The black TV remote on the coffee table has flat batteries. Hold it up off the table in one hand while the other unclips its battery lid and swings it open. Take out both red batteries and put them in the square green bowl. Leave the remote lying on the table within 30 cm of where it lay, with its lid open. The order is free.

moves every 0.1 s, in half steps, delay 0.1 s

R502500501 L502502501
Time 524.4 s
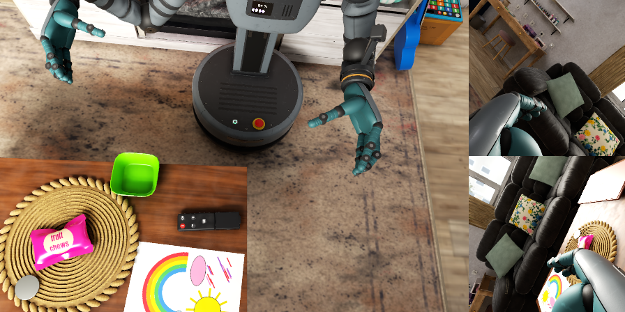C569 R430648360572496431435529430096t515488623i521606624m504606625r487607622l472604602e452695427 L556637310428506431431501572096t515512623i521394624m504394625r487393622l472396602e601694382

Lm500502500
Li498500500m500519499r500511501l500502501
Li496500500m500544485r500542494l502524507
Li495500500m502554462r502563467l506554496
Lm502540457r503550448l507560468
Li498500500m502516470l505537455
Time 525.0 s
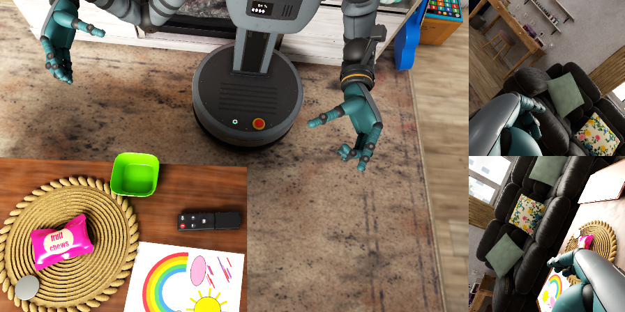C569 R430648360572496431435529430096t515488623i521606624m504606625r487607622l472604602e452694427 L556638309428506431431501572076t515512623i517395624m505448598r489451601l476439605e601694382

Ll501510466
Lm500501494l500500486
Li500501500m500500496r500499495l500499494
R507506493499498504500t500505501i500494501m500494500r500494500l500496502 L500506500498504496500t500494501i500506501m500500497
R514514480500494510500i500490501m500490500r500490500l500493504 L498512496495510489500t500489501i500511501
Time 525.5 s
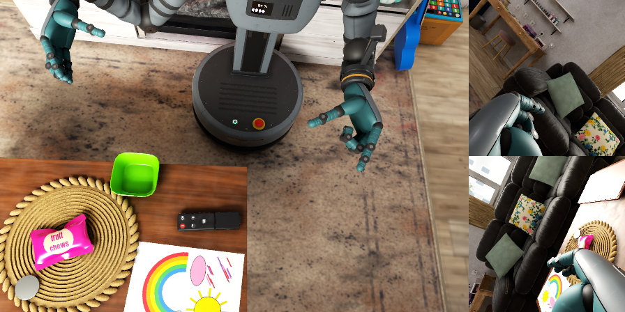C569 R430648359572496431435529430096t515488623i521605624m504606625r487606622l472604602e452694427 L556638310428506431431502573071t515512623i515396624m506456575r490460568l478461561e601694382

R521518469501490513500t500507501i500493501m500495500r500495500 L496518492492516483500t500488501i500514498
R525520464501488516500t500505500i500497500m500496500r500496500l500499501 L493522493489522478500t500489499i500514492
R527524458502488518500t500510502i500496501l501499501 L493524493488524475500t500489493i500507495
R529526454502486518500t500502500i500499500 L493524493488522475500t500494494i500503494
R530526453502486518500m500499500 L491524492488522475500t500497494
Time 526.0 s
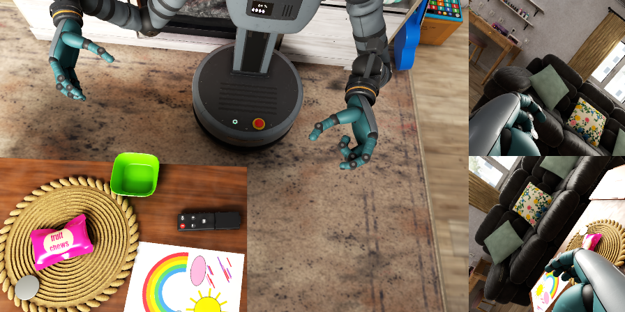C569 R436654349579508439439521424081t515500625i521594626m504597625r488597622l472598606e452695424 L553643308418515444448521583042t515492621i516415619m506456575r490460566l479461560e612691387

R530526453503486521500i500502499 L490526490489524473500t500499498i500501499
R530528453503486521500 L491524492489522473500t499499497i499500499
R530528453501486520500 L490522493488520475500
R530526453501486520500 L488522497486520474500t500500498
R530526453503486521500 L488522497486520471500
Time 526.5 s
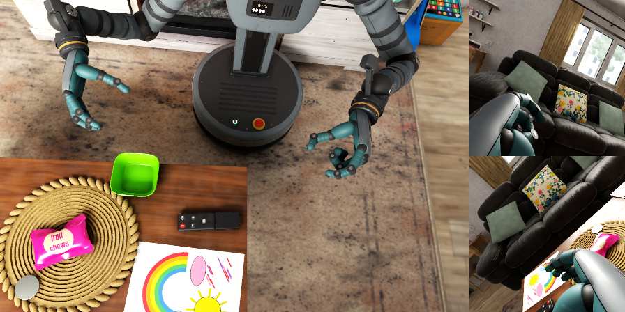C569 R444662336584525451448512416083t515498624i521596625m504596625r488597622l473597606e450694419 L550650306414531460474540588040t515491615i515416616m506456575r490460566l479461560e625680388

R530528453504486519500 L488522499486518471500
R530526453502488518500 L487520501486516471500
R532526454501488520500 L486520503486516471500
R532526454501486520500 L485520504486516471500
R530526453502486518500 L484520506486514471500
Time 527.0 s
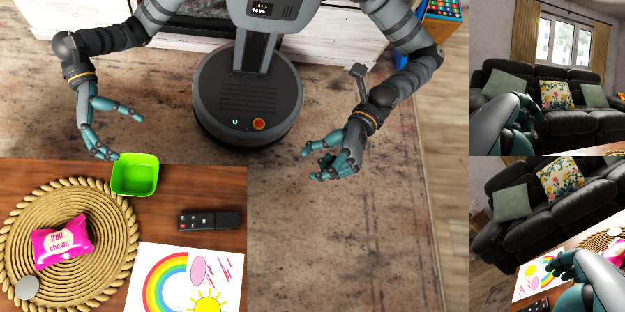C569 R453670323583542464458505409084t515498624i521596625m504596625r488597622l473597606e446691411 L546656306420550468502556583040t515491615i515416616m506456575r490460566l479461560e633668384

R530526453501486520500 L484520506483512471500
R532526454503486521500 L485520507483514471500
R532526454503488521500 L484520509484514470500
R530526453501488520500 L482520509482512470500
R532526454502486518500 L480520511482512470500
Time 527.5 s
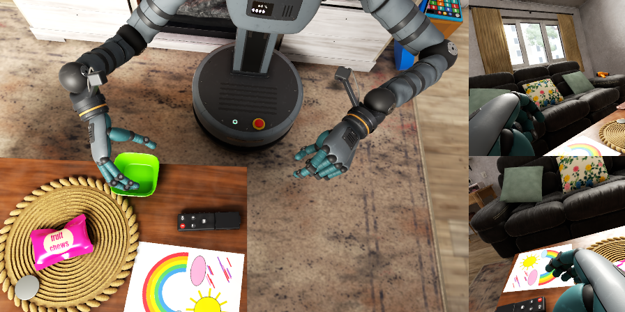C569 R461678309578558477471500404084t515498624i521596625m504596625r488597622l473597606e444686401 L542662307432566469529564571040t515491615i515416616m506456575r490460566l479461560e634660379

R533526452502486518500 L482520512482510470500
R533528452501486520500 L482520512483510471500
R532528454501486520500 L482520512483510471500e492484480
R532528457501486520500 L482520512482510470500
R531532458501486520500 L481520514482510470500
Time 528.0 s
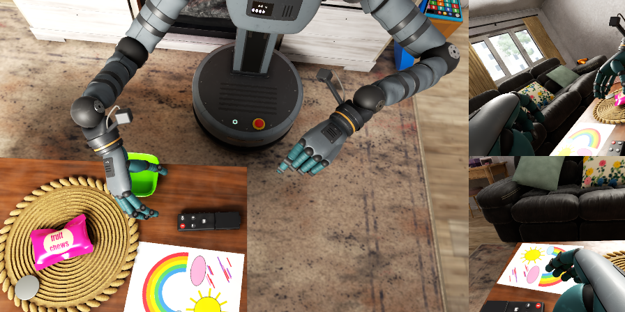C569 R469686296568572489485499401084t515498624i521596625m504596625r488597622l473597606e446682387 L537668309449577462554563556040t515491615i515416616m506456575r490460566l479461560e632657375

R530536460501486520500 L481520514482510470500
R527540468502488518500 L482520512482510470500
R523546477500488517500 L481520514482510470500
R519548486500490514500 L481522514482510470500
R515546493501492513500 L481522514482510470500
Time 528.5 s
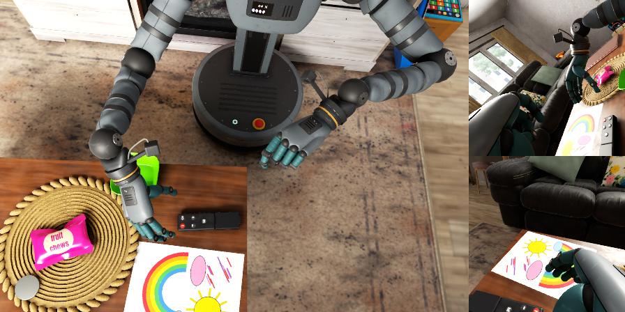C569 R476697287555583499499499400084t515498624i521596625m504596625r488597622l473597606e452678376 L533674312468581451576553538040t515491615i515416616m506456575r490460566l479461560e629656370

R511540495499494512500 L481522514482510470500
R508534498500494510500 L481522514480510472500
R505524503 L482522512482510473500
L484520513483510471500
L487518513485508475500
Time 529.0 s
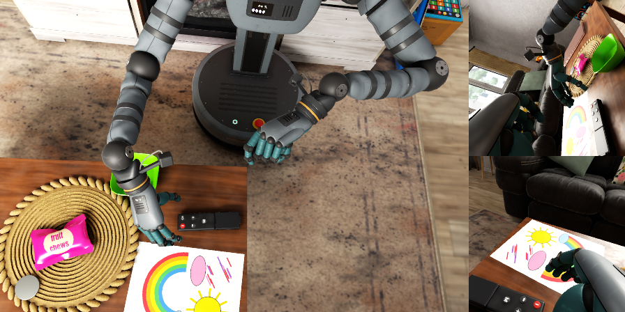C569 R478706286548588502504500400084t515498624i521596625m504596625r488597622l473597606e455678374 L529679315485578439591535522040t515491615i515416616m506456575r490460566l479461560e623657365

R500500500 L490514508490506483500
L495508504494504491500
hold
L501502503
hold
hold
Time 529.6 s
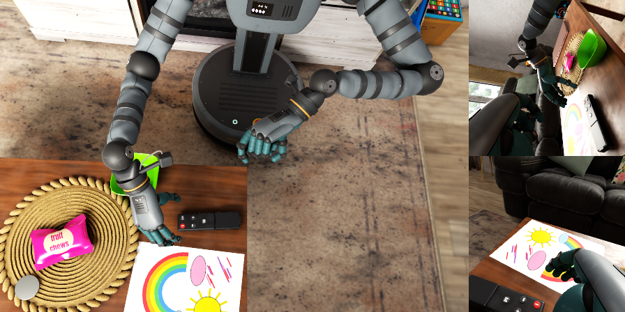C569 R478706286548587502504500400084t515498624i521596625m504596625r488597622l473597606e455678374 L527681316491575434595526516040t515491615i515416616m506456575r490460566l479461560e620657362

hold
hold
R502502504 L501504503
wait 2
R502502501499500502500i500498500l500503499
R506508502499498509500t500505500i500494500m500495500r500495500l500499500
R512518503499498516500i500494500
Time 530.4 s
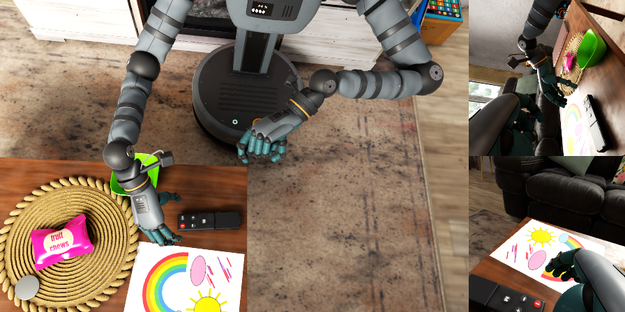C569 R478707286547588502504500400083t515498624i521595625m504596625r488597622l472599605e455679375 L527682316491575434595526516040t515491615i515416616m506456575r490460566l479461560e620657362

R518528502499500523500t500505500i500494500m500495500r500495500l500495502
R522534503500500529500t500504500i500494500m500495500r500495500l499494502
R522534503499500530500t500505500i500494500m500495500r500495500l499494501
R519534504498500528500i500494500m500495500r500495500l499496500
R518534502498498521500t500504500i500494500m500495500r500495500l499500499
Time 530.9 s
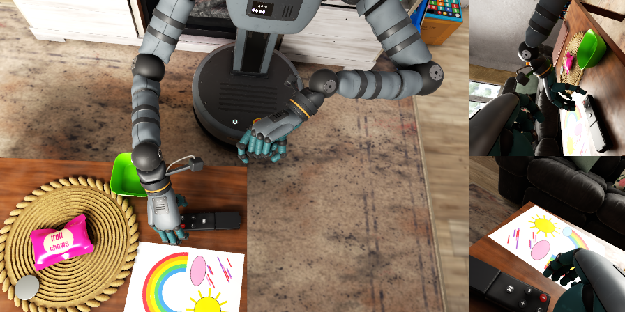C569 R483715287524597501505500400065t515506624i521585625m504587625r488588622l473585610e458681375 L527682316491575434595526516040t515491615i515416616m506456575r490460566l479461560e620657362

R513532502498498513500t500504500i500495500m500495500r500495500l499502498
R508532503500500507500t500504500i500495500m500495500r500495500
R505528503t500504500i500495500m500495500r500495500
R503518502t500504500i500495500m500495500r500495500l500497500
Rt500504500i500496500m500495500r500495500l500494500
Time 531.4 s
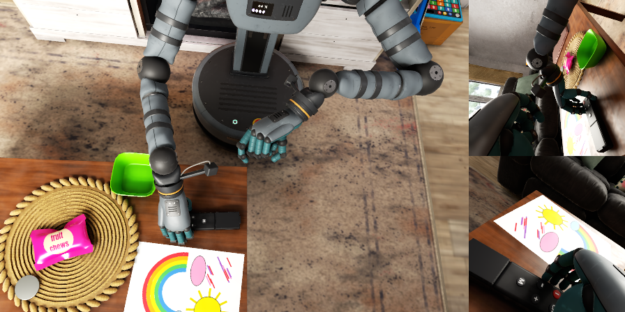C569 R485723287516599501505500400051t515512624i521576625m504580625r488580622l472585609e461683375 L527682316491575434595526516040t515491615i515416616m506456575r490460566l479461560e620657362

Rt500504500i500496500m500495500r500495500
Rt500504500i500496500m500495500r500495500l500496500
R499502502t500499500i500501500m500495500r500495500l500495500
Rt500499500m500495500r500495500l500495500
Rm500495500r500495500l500495500
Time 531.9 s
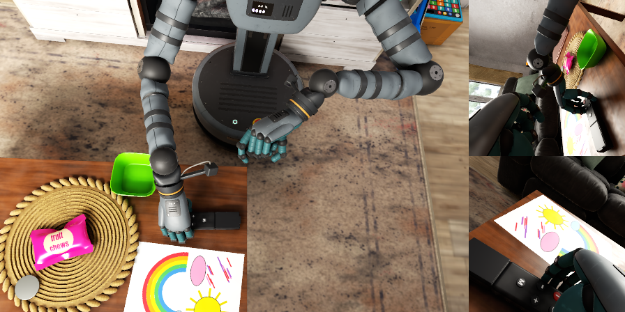C569 R485723287515599501505500400045t515514625i521574625m504573625r488572622l472576609e461683376 L527682316491575434595526516040t515491615i515416616m506456575r490460566l479461560e620657362

Rm500495500r500500499l500495500
Rt500509499i500496500m500499500r500499500
Rt501524496i500489498m500497499r500498499
Rt502536491i500483496m500493497r500496499
R500500500t502536490i499484496m500491497r500495499
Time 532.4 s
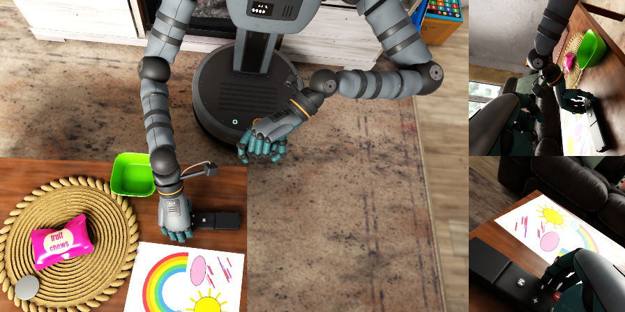C569 R485723287515599501505500400041t516516624i521572625m504572625r488571621l472570609e461683376 L527682316491575434595526516040t515491615i515416616m506456575r490460566l479461560e620657362

Rt502537489i499481495m500488497l500498500
hold
hold
Rr501494499
R502492501 L504498505
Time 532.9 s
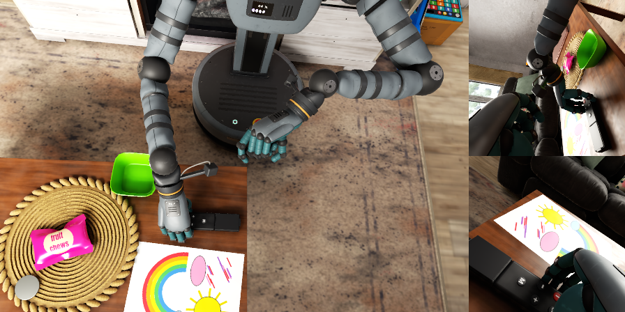C569 R485723287515599501505500400040t516517624i520572625m504571625r487570622l472568609e461683375 L527682316491575434595526516040t515491615i515416616m506456575r490460566l479461560e620657362

R502478501 L508494510
R499460502497500501500 L513490516
R499444502496498499500 L517486521
R499442504491496496500 L505490513
R500448510480490494500t500536489 L486504495
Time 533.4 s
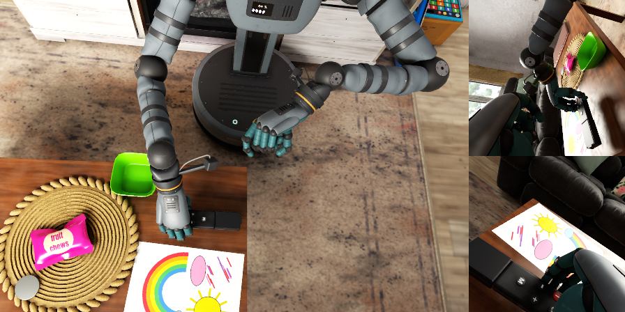C569 R485713287515599499506498400040t517517624i520572625m504571625r488570622l472568609e459682375 L530679319491574434595526516040t515491615i515416616m506456575r490460566l479461560e623656364

R500458514474486492500 L472514481
R497464515471486492500 L470518477
R499468516468486493500 L471518475
R500468514468484493500 L471518475
R500466514470484491500 L473516476
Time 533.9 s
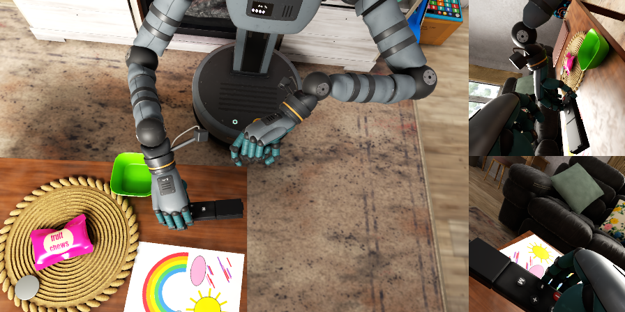C569 R485702290523594475518471406040t516517624i520572625m504571625r488570622l472568609e452685384 L522682314491575434595526516040t515491615i515416616m506456575r490460566l479461560e616658359

R500466514470484491500 L473514479
R503466514470486491500 L478514483
R503466514471486492500t499536489m501488496 L481512485e482496488
R501472513476488493500 L486510488
R500480510482490495500 L490506490
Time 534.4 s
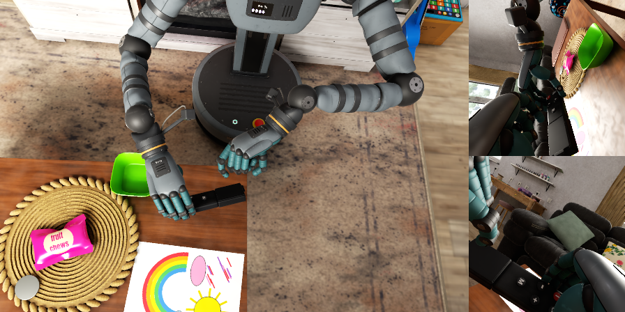C569 R485692292534582454528444422040t515517624i520572625m504571625r488570622l472568609e447686394 L515686308491575434595526516040t515491615i515416616m506456575r490460566l479461560e609660356

R501486506489494498500 L493506495
hold
hold
hold
hold
L495510489499502497500
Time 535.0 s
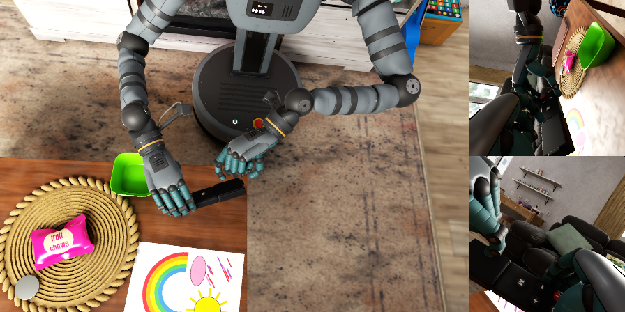C569 R485689293537578450530439427040t515517624i520572625m504571625r488570622l472568609e445686396 L514687307491575434595526516040t515491615i515416616m506456575r490460566l479461560e607660355

L486518478501504496500
L481518478503504495500
R502500501498500499500 L482512483503500495500
L482506490501498496500
L483502496502496494500
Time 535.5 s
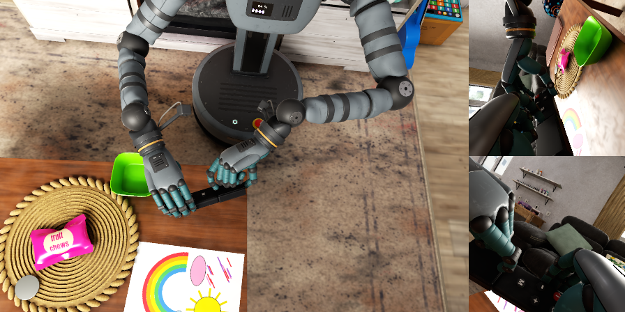C569 R485689293537578449529438427040t515517624i520572625m504571625r488571622l472568609e445686396 L510690302493576436597521515040t515491615i515416616m506456575r490460566l479461560e602659352

L485500497504492491500
L488500499503490488500t499498500
Rt503537489i500482495r500493498 L493500500502492489500t499497500
L498502499503492492500t498495499i500499501
L501502498502494494500
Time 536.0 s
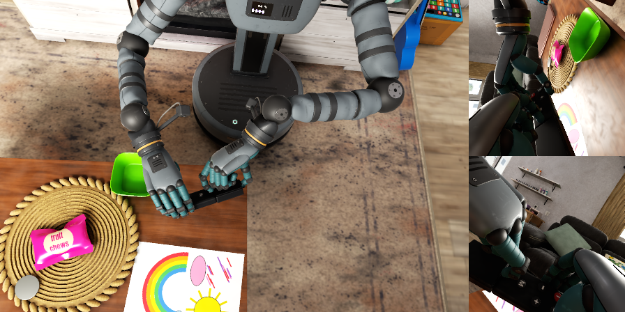C569 R485690293536578449529438427040t513517624i520571625m504571625r487571622l472568609e445686396 L508690302505578438597512522043t516494616i515417615m506456575r490460566l479461560e594657349

Lt498494498
Lt498493498i500499502
Li501499503
Rt505537489 Lt499495499i501503497
L501506496501496496500t499494500i500504500
L502508494503494492500t500489499i501509499m500500497r500500498l500500498
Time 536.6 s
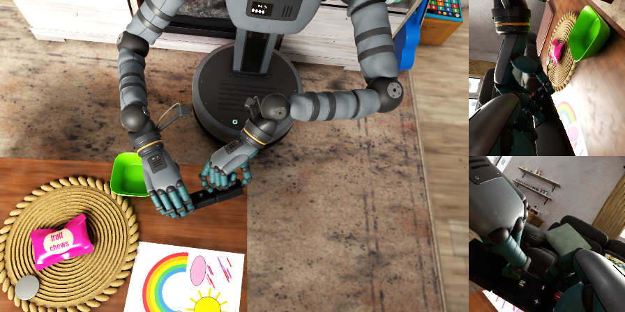C569 R485690293537578449529438427040t514516624i520571625m504571625r487571622l472568609e445686396 L508690301507578438597511524042t516493616i515416614m506456575r490460566l479461560e594657349

L502508497503494492500t501482497i502514499r500500497l501500497
L505510496503492492500t501479497i502515499m500500497r500500497
L506512495503492492500m500500497r500500497l501499497
L507512493502492489500m500500497r500500497
Lm500500497r500500497l500500498
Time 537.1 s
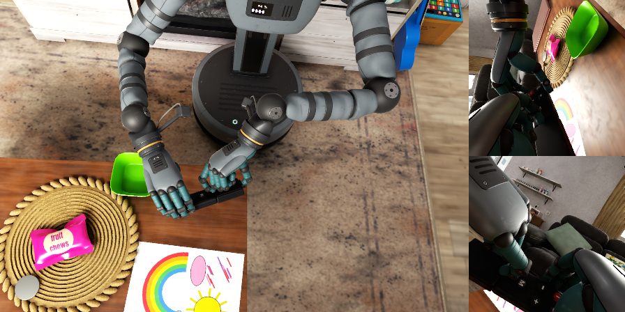C569 R485691293536578449529439427040t514516625i520571625m504571625r487571622l472568609e446686396 L508691301511579440596507527040t516494617i516422612m506456570r490460562l479460556e591656348

Lm500500497r500500497l500500498
L506510495
Li501509501m500500497r500499497l500499498
hold
L507512493503492492500m500500497l500499498
L507514493m500499498r499499499
L508514491502490489500
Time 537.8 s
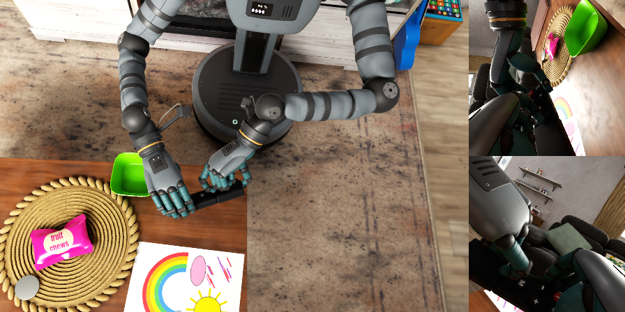C569 R485691293536578449529439427040t514516625i520572625m504571626r487571622l472568609e446686396 L508691301513579440596505527041t516495617i516422611m506456565r490459557l479459552e591656348

L508514491
L508514491504492491500m500500499r500498499l500499499
hold
Rt505537489m500488496 L509514494501492491500
hold
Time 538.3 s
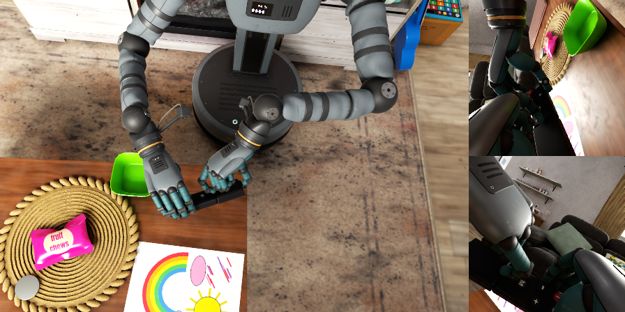C569 R485691292536578449529439427040t514516625i520572625m504571626r487571622l472568609e446686396 L508691301514579441596504528042t516495617i516423610m506455563r490457556l478458551e590655348

hold
L508516491502490489500
L510518490503488488500
Li500507503
hold
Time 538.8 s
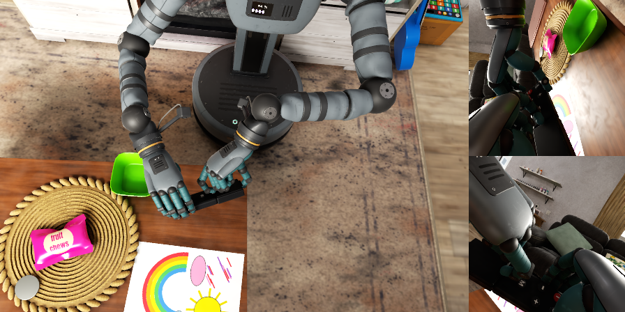C569 R485691292536578449529439427040t514516625i520572625m503571625r487571622l472568609e446686396 L508692301516579441595503530042t516496617i516423610m506455562r490457556l478458551e589655348

hold
L512516489503490488500
L511518488505488486500
Rt504537488m501489496r501495499
R498496503 Lt500493496i501506497
Lt499503498i500501498m500500501l501501501
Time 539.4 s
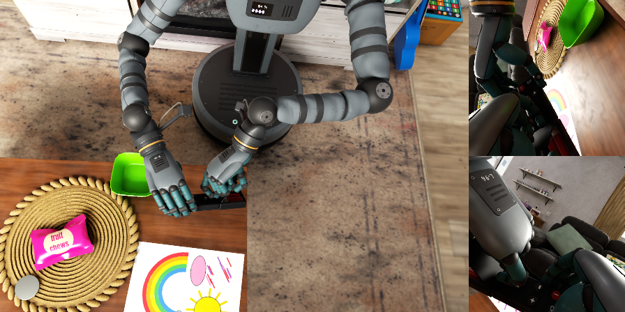C569 R486690293537578449529438427040t516516625i521571625m503571625r487570621l472568609e446686396 L509694299522579443594498533019t516475614i516427613m506455562r490457556l478458551e586655347

Lm500500502r500500501
Lt500502499i501502498
Li501504498
L502498504498504503500t499501500i500502500m500500501r500501501l500500501
L498492506495510511500t499507503i499496504m500501505r500500503l501501503
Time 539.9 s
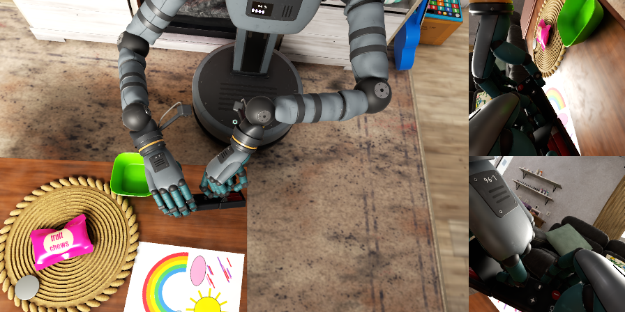C569 R486690293537578449529438427040t516516625i521572625m504571625r487570621l472568609e445686396 L509694299524579444594497534021t516477611i516427611m506455564r490457557l479459552e585655347

Rt501537488m501490497 L496486509494516520500t498513505i499492505m500500506r500501505l501502506
L491480513493522524500t499511504i499490505m500500506
L491478513491522528500t500508502i500492503m500500505l500501504
L491480513491522528500m500501504r500500502
L494482513491522528500l500500502
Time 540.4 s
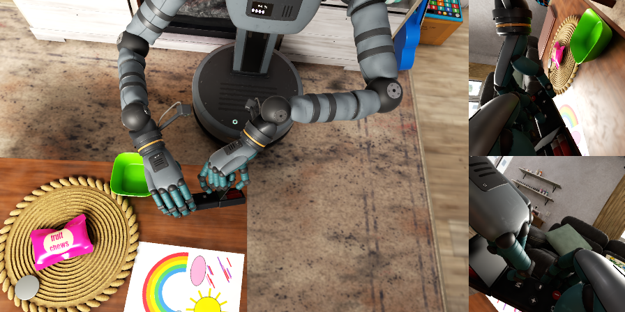C569 R485689293537578449529438427040t515517624i521572625m504571625r487571622l472568609e445686396 L506689301500578437597516519039t514490616i515417617m506456572r490458562l479461558e595658350

L495482514491522528500t501500500r500500502
L498486513489522526500
L500486514489522526500r500501501
L498486513491522528500r500501501
L497486512491522528500
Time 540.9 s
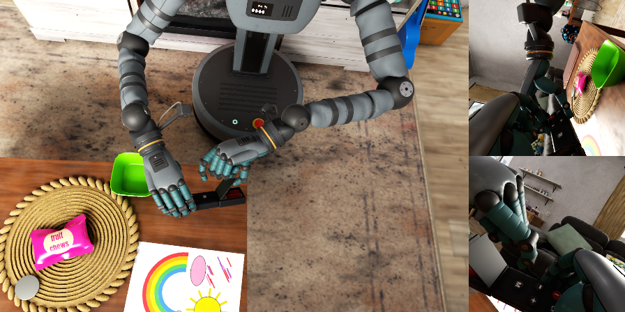C569 R485689293537578449529438427040t515517624i521572625m504571625r487571622l472568609e445686396 L504684304467567434591541496041t515491616i515415617m506457574r490459565l479461560e605662355

L495486511491522528500r500501501
L493488510492522526500
L492486509491522528500
L489486509491524528500
L485490507492522526500
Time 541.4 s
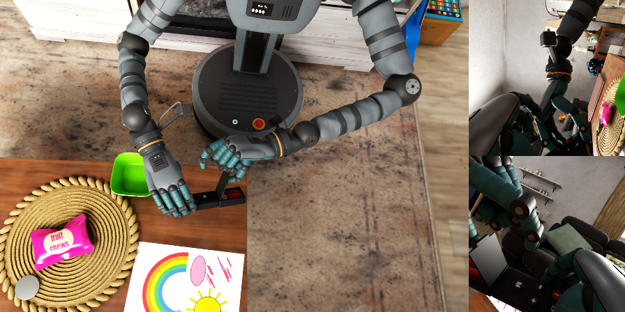C569 R485689293537578449529438427040t515517624i521572625m504571625r487571622l472568609e445686396 L501679307438550439574562474041t515491616i515415617m506457574r490460566l479461560e608661356

L485492504492520526500
L486496503493518522500
L489496502494514515500
L494498501496508509500
L499500502
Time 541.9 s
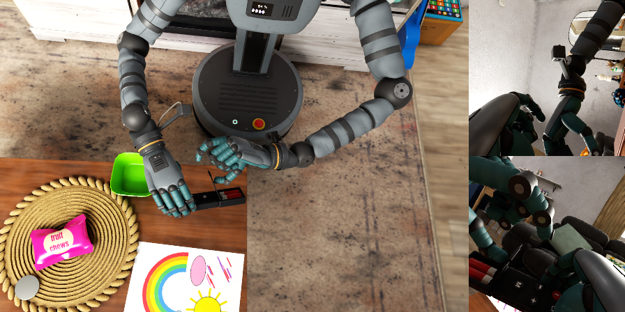C569 R485690293537578449529438427040t515517624i521572625m504571625r487571622l472568609e445686396 L496676308419530450554573458041t515491616i515415617m506457574r490460566l479461560e602662353

hold
hold
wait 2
L526500511502496497500
R499498502502500501500 L550498519504492491500
R485492504503498509500 L562496523505490486500
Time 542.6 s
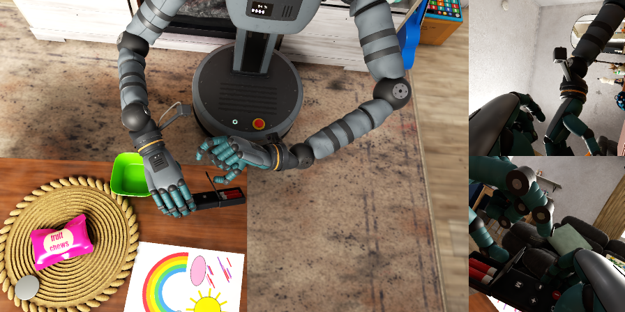C569 R485690293537578449529438427040t515517624i521572625m504571625r487571622l472568609e445686396 L498676309419530450554573458041t515491616i515415617m506457574r490460566l479461560e604662354

R467486506505498518500 L566492524505490486500
R452478506507496525500 L576482523509494484500
R446476504511496530500 L583472520512498482500
R446476504512496532500 L584464516512498482500
R448478505511496534500 L579462515512500482500
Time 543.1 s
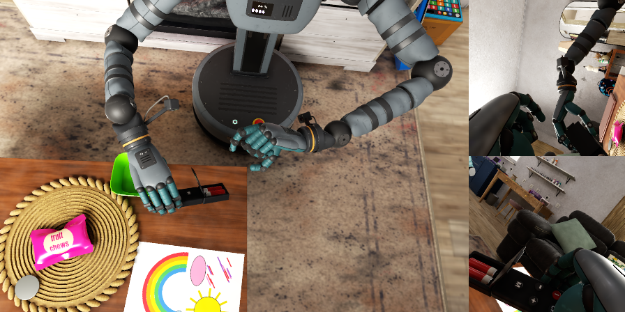C569 R475685294523586455542450424040t515517624i521572625m504571625r487571622l472568609e439678394 L518672314429545447567567467041t515491616i515415617m506457574r490460566l479461560e624650363

R449480507509494533500 L564470512512500486500
R451482505510494531500 L545480509510500490500
R454484503512496532500 L521492505
R456486504511496534500 L506498502
R456488504509496533500
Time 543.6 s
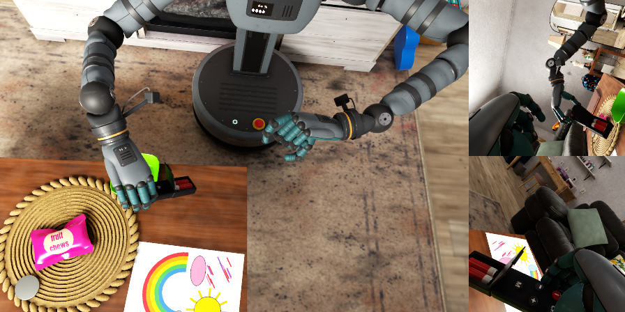C569 R460680296496594466558474423040t515517624i521572625m504571625r487571622l472568609e433667389 L533666317435558451574561473041t515491616i515415617m506457574r490460566l479461560e633634371

R459490503510494531500
R461492504512494532500
R461494504511496534500
R461496504509496533500
R463498504510496531500
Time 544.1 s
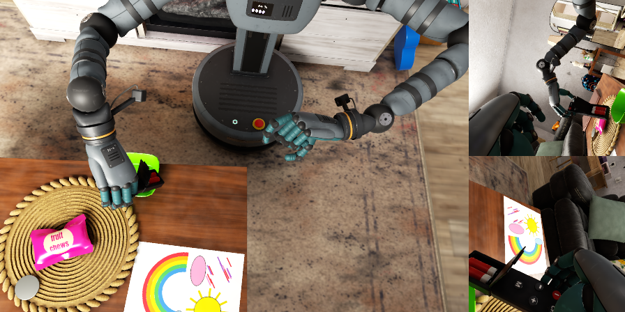C569 R447678297467591475565502424040t515517624i521572625m504571625r487571622l472568609e433660384 L533666317435558451574561473041t515491616i515415617m506457574r490460566l479461560e633634371

R466502503510496531500
R471504504510494528500
R475506505509496523500
R483504503506498516500
R493502503502498508500
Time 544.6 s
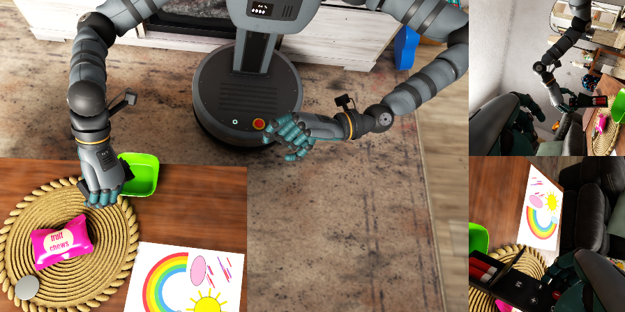C569 R437678298445581481564527429040t515517624i521572625m504571625r487571622l472568609e433656381 L533666317435558451574561473041t515491616i515415617m506457574r490460566l479461560e633634371

hold
hold
hold
R510508507496500509500
R519518511490500518500
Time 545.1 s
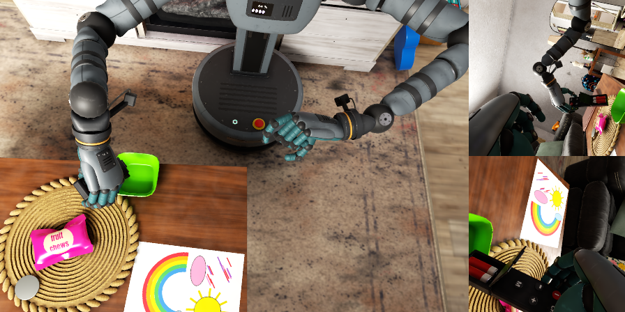C569 R436678298441578481564530429040t515517624i521572625m504571625r487571622l472568609e433656381 L533666317435558451574561473041t515491616i515415617m506457574r490460566l479461560e633634371

R526526515487500525500
R529532518485500529500
R534536518484500530500
R535536519484500530500
R535532519484498530500
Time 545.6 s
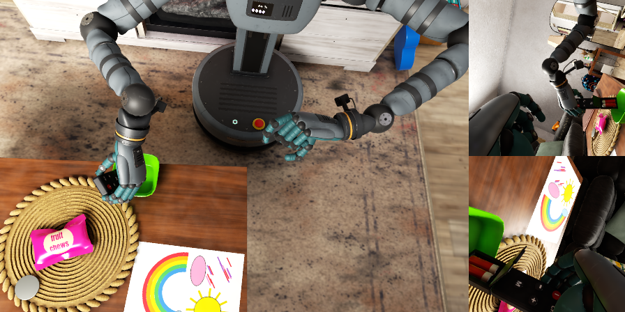C569 R443686302423557472555537425040t515517624i521572625m504571625r487571622l472568609e432661386 L533666317435558451574561473041t515491616i515415617m506457574r490460566l479461560e633634371

R535524519484498530500
R534518521482500529500
R534514521482500529500
R532512520484500530500
R532514520483500532500m500490498r501494498
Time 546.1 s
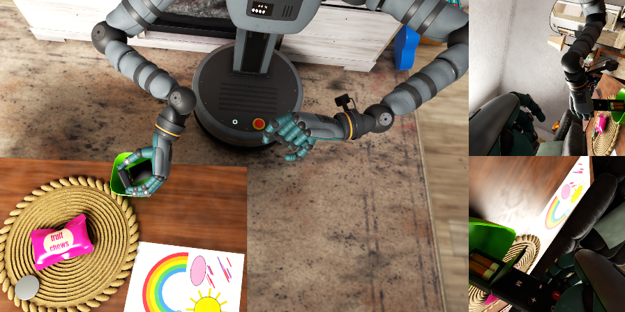C569 R452690307411528464545538419040t515517624i521572625m504571625r487571622l472568609e436669387 L533666317435558451574561473041t515491616i515415617m506457574r490460566l479461560e632634370

R532516520483500532500
R532516520482500529500
R529516518482500529500
R528516516484500528500
R521516512487502523500
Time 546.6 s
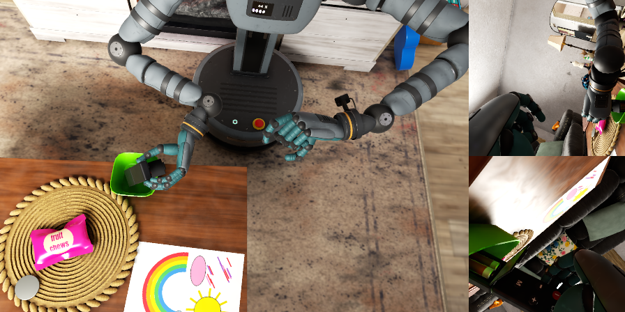C569 R461693312408496462534536413040t516517624i521572625m504572626r488571622l472568609e443678386 L533666317435558451574561473041t515491616i515415617m506457574r490460566l479461560e632634370

R514510507491500516500
R507506505
R502504504499500502500
R499502502
hold
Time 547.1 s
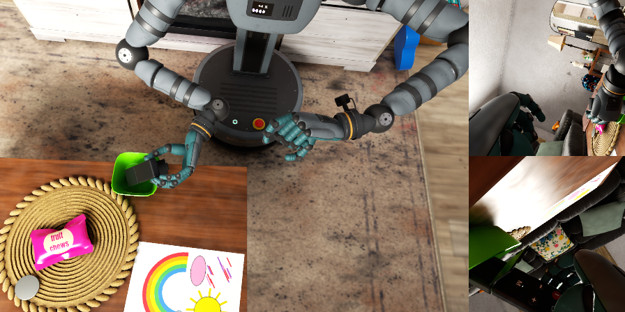C569 R464695313408485463530534411040t515517624i521572625m504572626r488571622l472568609e447681386 L533666317435558451574561473041t515491616i515415617m506457574r490460566l479461560e632634370

hold
hold
hold
R497500501
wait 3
R491476496506500492500
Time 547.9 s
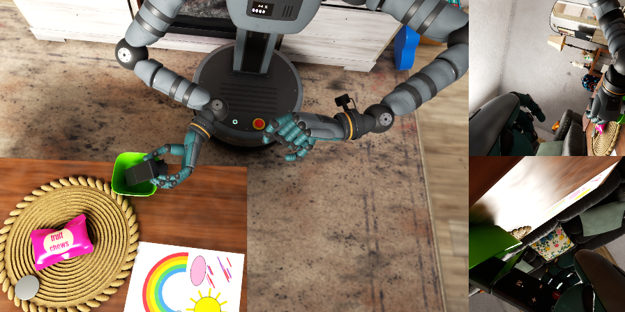C569 R463695313408485463530534411040t515517624i521572625m504572626r488571622l472568609e446681386 L533666317435558451574561473041t515491616i515415617m506457574r490460566l479461560e632634370

R481448489511498481500
R472428484514498476500t500536489i500481495m500489497
R469422481516498472500
R475430480514500469500
R481446478511502466500e490460476
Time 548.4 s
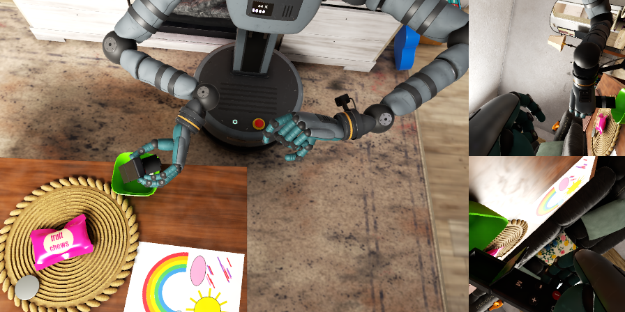C569 R458681309408505461538538415040t515517624i521572625m504572626r488571622l472568609e440673385 L533666317435558451574561473041t515491616i515415617m506457574r490460566l479461560e632634370

R493464475509506465500
R500476476508508464500
R504490476505510465500
R506500477504510466500
R507506478504510466500
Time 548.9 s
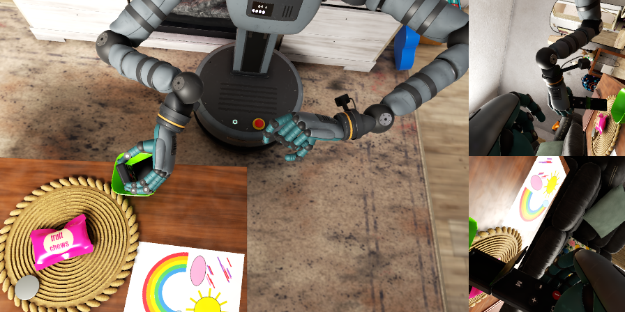C569 R456673303413539468544530416040t515517624i521572625m504572626r488571622l472568609e441667378 L533666317435558451574561473041t515491616i515415617m506457574r490460566l479461560e632634370

R509506480503512468500
R509510480503512468500
R508514481504512466500
R508516481504512466500
R510518482504510466500
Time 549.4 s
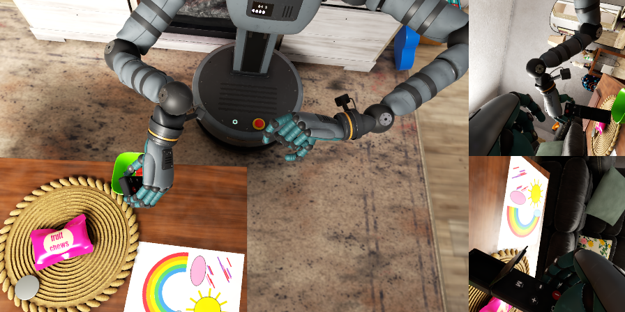C569 R458676297428566479543519412040t515517624i521572625m504572626r488571622l472568609e446668373 L533666317435558451574561473041t515491616i515415617m506457574r490460566l479461560e633634371

R509522484504510466500
R510524485504512466500
R512526486501512467500
R513530487503512468500
R513532487504512466500
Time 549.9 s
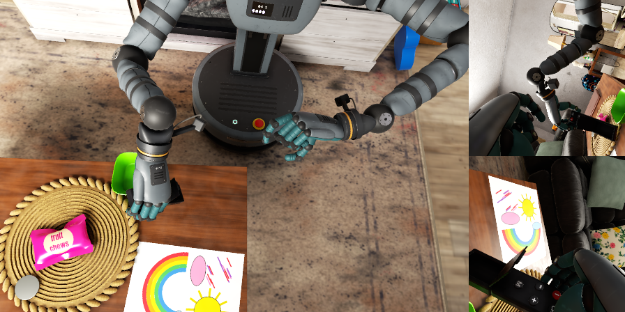C569 R462683292451587488537508408040t515517624i521572625m504572626r488571622l472568609e450670371 L533666317435558451574561473041t515491616i515415617m506457574r490460566l479461560e633634371

R517534490504512466500
R518538491504510466500
R521538490502510465500
R523540491502512465500
R526542494503512468500
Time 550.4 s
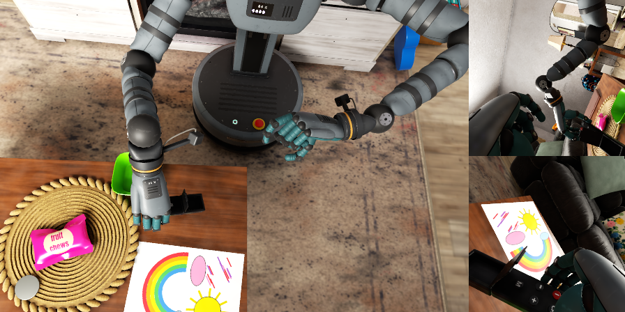C569 R468693289482598496528501404040t515517624i521572625m504572626r488571622l472568609e454674371 L533666317435558451574561473041t515491616i515415617m506457574r490460566l479461560e633634371

R528544495503512468500
R529546496504512466500
R532548495504512466500
R535548495504512466500
R534550497503510471500
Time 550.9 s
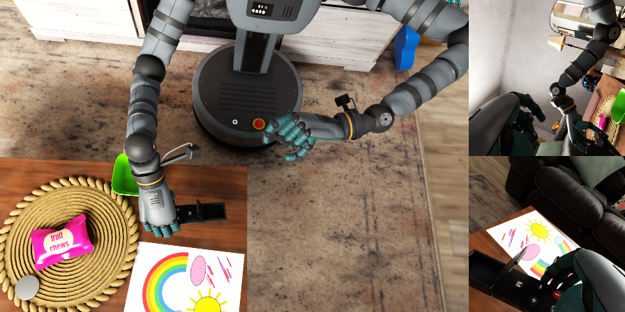C569 R478706287514599499516497401040t515517624i521572625m503572626r488571622l472568609e459681374 L533666317435558451574561473041t515491616i515415617m506457574r490460566l479461560e633634371

R528554498503508475500
R517552500501504484500t502536489m501489496r500494498
R506546502499502494500
R502538501
R499528502
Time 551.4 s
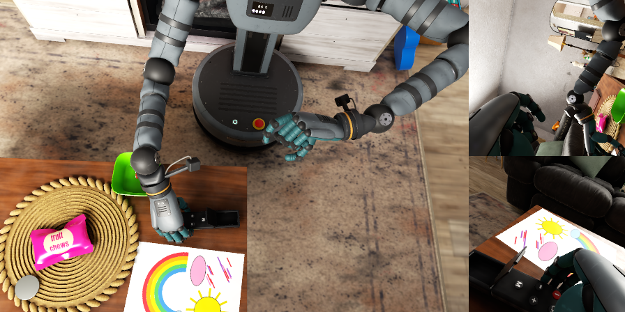C569 R484719286532595500510496401040t515517624i521572625m504572625r488571621l472568609e464685376 L533666317435558451574561473041t515491616i515415617m506457574r490460566l479461560e633634371

R499514502
hold
hold
R499504502t501519497i499490498m500494499r500498499
Rt500499500i500499500m500499500r500499500
R497502501i500501500m500501500r500501500l500501500
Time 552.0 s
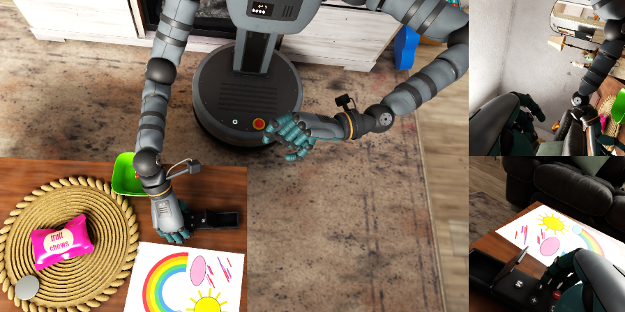C569 R484723286532595499509496401040t515517624i521572625m504572626r488571621l472568609e465686376 L534666317435558451574561473041t515491616i515415617m506457574r490460566l479461560e633634371

R497496501t500499500i500502500m500502500r500502500l500502500
R494476501501500496500i500503500m500503500r500503500l500503500
R493450503501500491500t500499500i500503500m500503500r500503500l500504500
R488436504502500487500t500495500i500508500m500508500r500508500l501511500
R481434506501500484500t500491500i500512500m500512500r500513501l500518500
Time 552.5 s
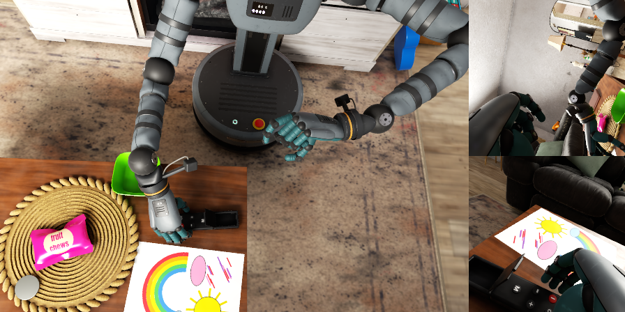C569 R483717286535594500509496400046t515514625i521575625m504575626r488574621l472571609e463685376 L533666317435558451574561473041t515491616i515415617m506457574r490460566l479461560e632634370

R467436513501500477500t500488500i500516500m500515500r500517501l501517499
R452440520501500470500t500490500i500512500m500513500r500513500l500511498
R444448525501500467500l500507498
R440452527502500465500
R440454527504498466500r500501500
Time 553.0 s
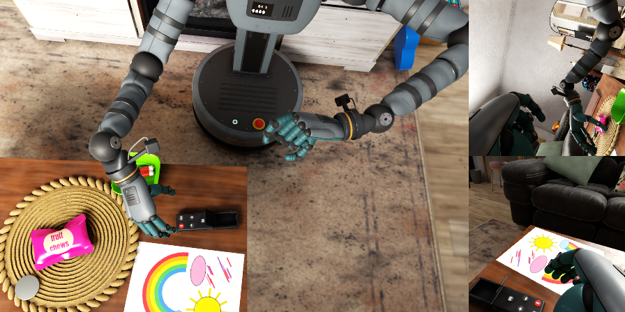C569 R474700290556583500508495400079t515500625i521594626m504594626r488594622l472593608e456681376 L533666317435558451574561473041t515491616i515415617m506457574r490460566l479461560e633634371

R446458526501498470500
R459468521501500477500
R471480514501500484500
R485490507501500491500
hold
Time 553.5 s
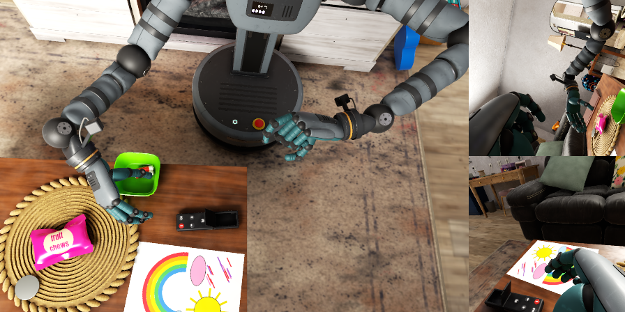C569 R461689296576565502507495400080t515499625i521594626m504594626r488594622l473594608e449676377 L533666317435558451574561473041t515491616i515415617m506457574r490460566l479461560e633634371

hold
R501502503
hold
hold
hold
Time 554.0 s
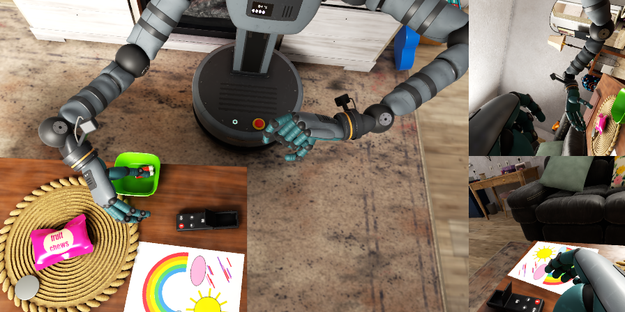C569 R461688297576564502507495400080t515499625i521594626m504594626r488594622l473594608e449676377 L533666317435558451574561473041t515491616i515415617m506457574r490460566l479461560e633634371

hold
hold
hold
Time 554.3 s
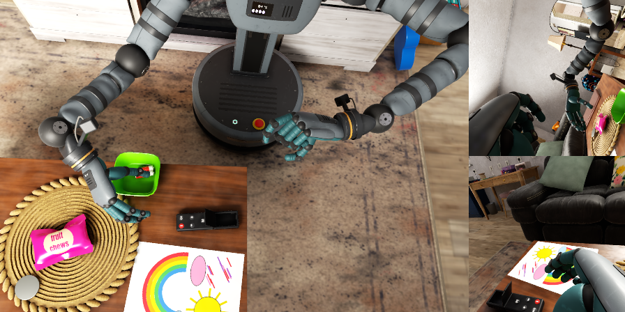C569 R461688297576564502507495400080t515499625i521594626m504594626r488594622l473594608e449676377 L533666317435558451574561473041t515491616i515415617m506457574r490460566l479461560e633634371

R502500501
done
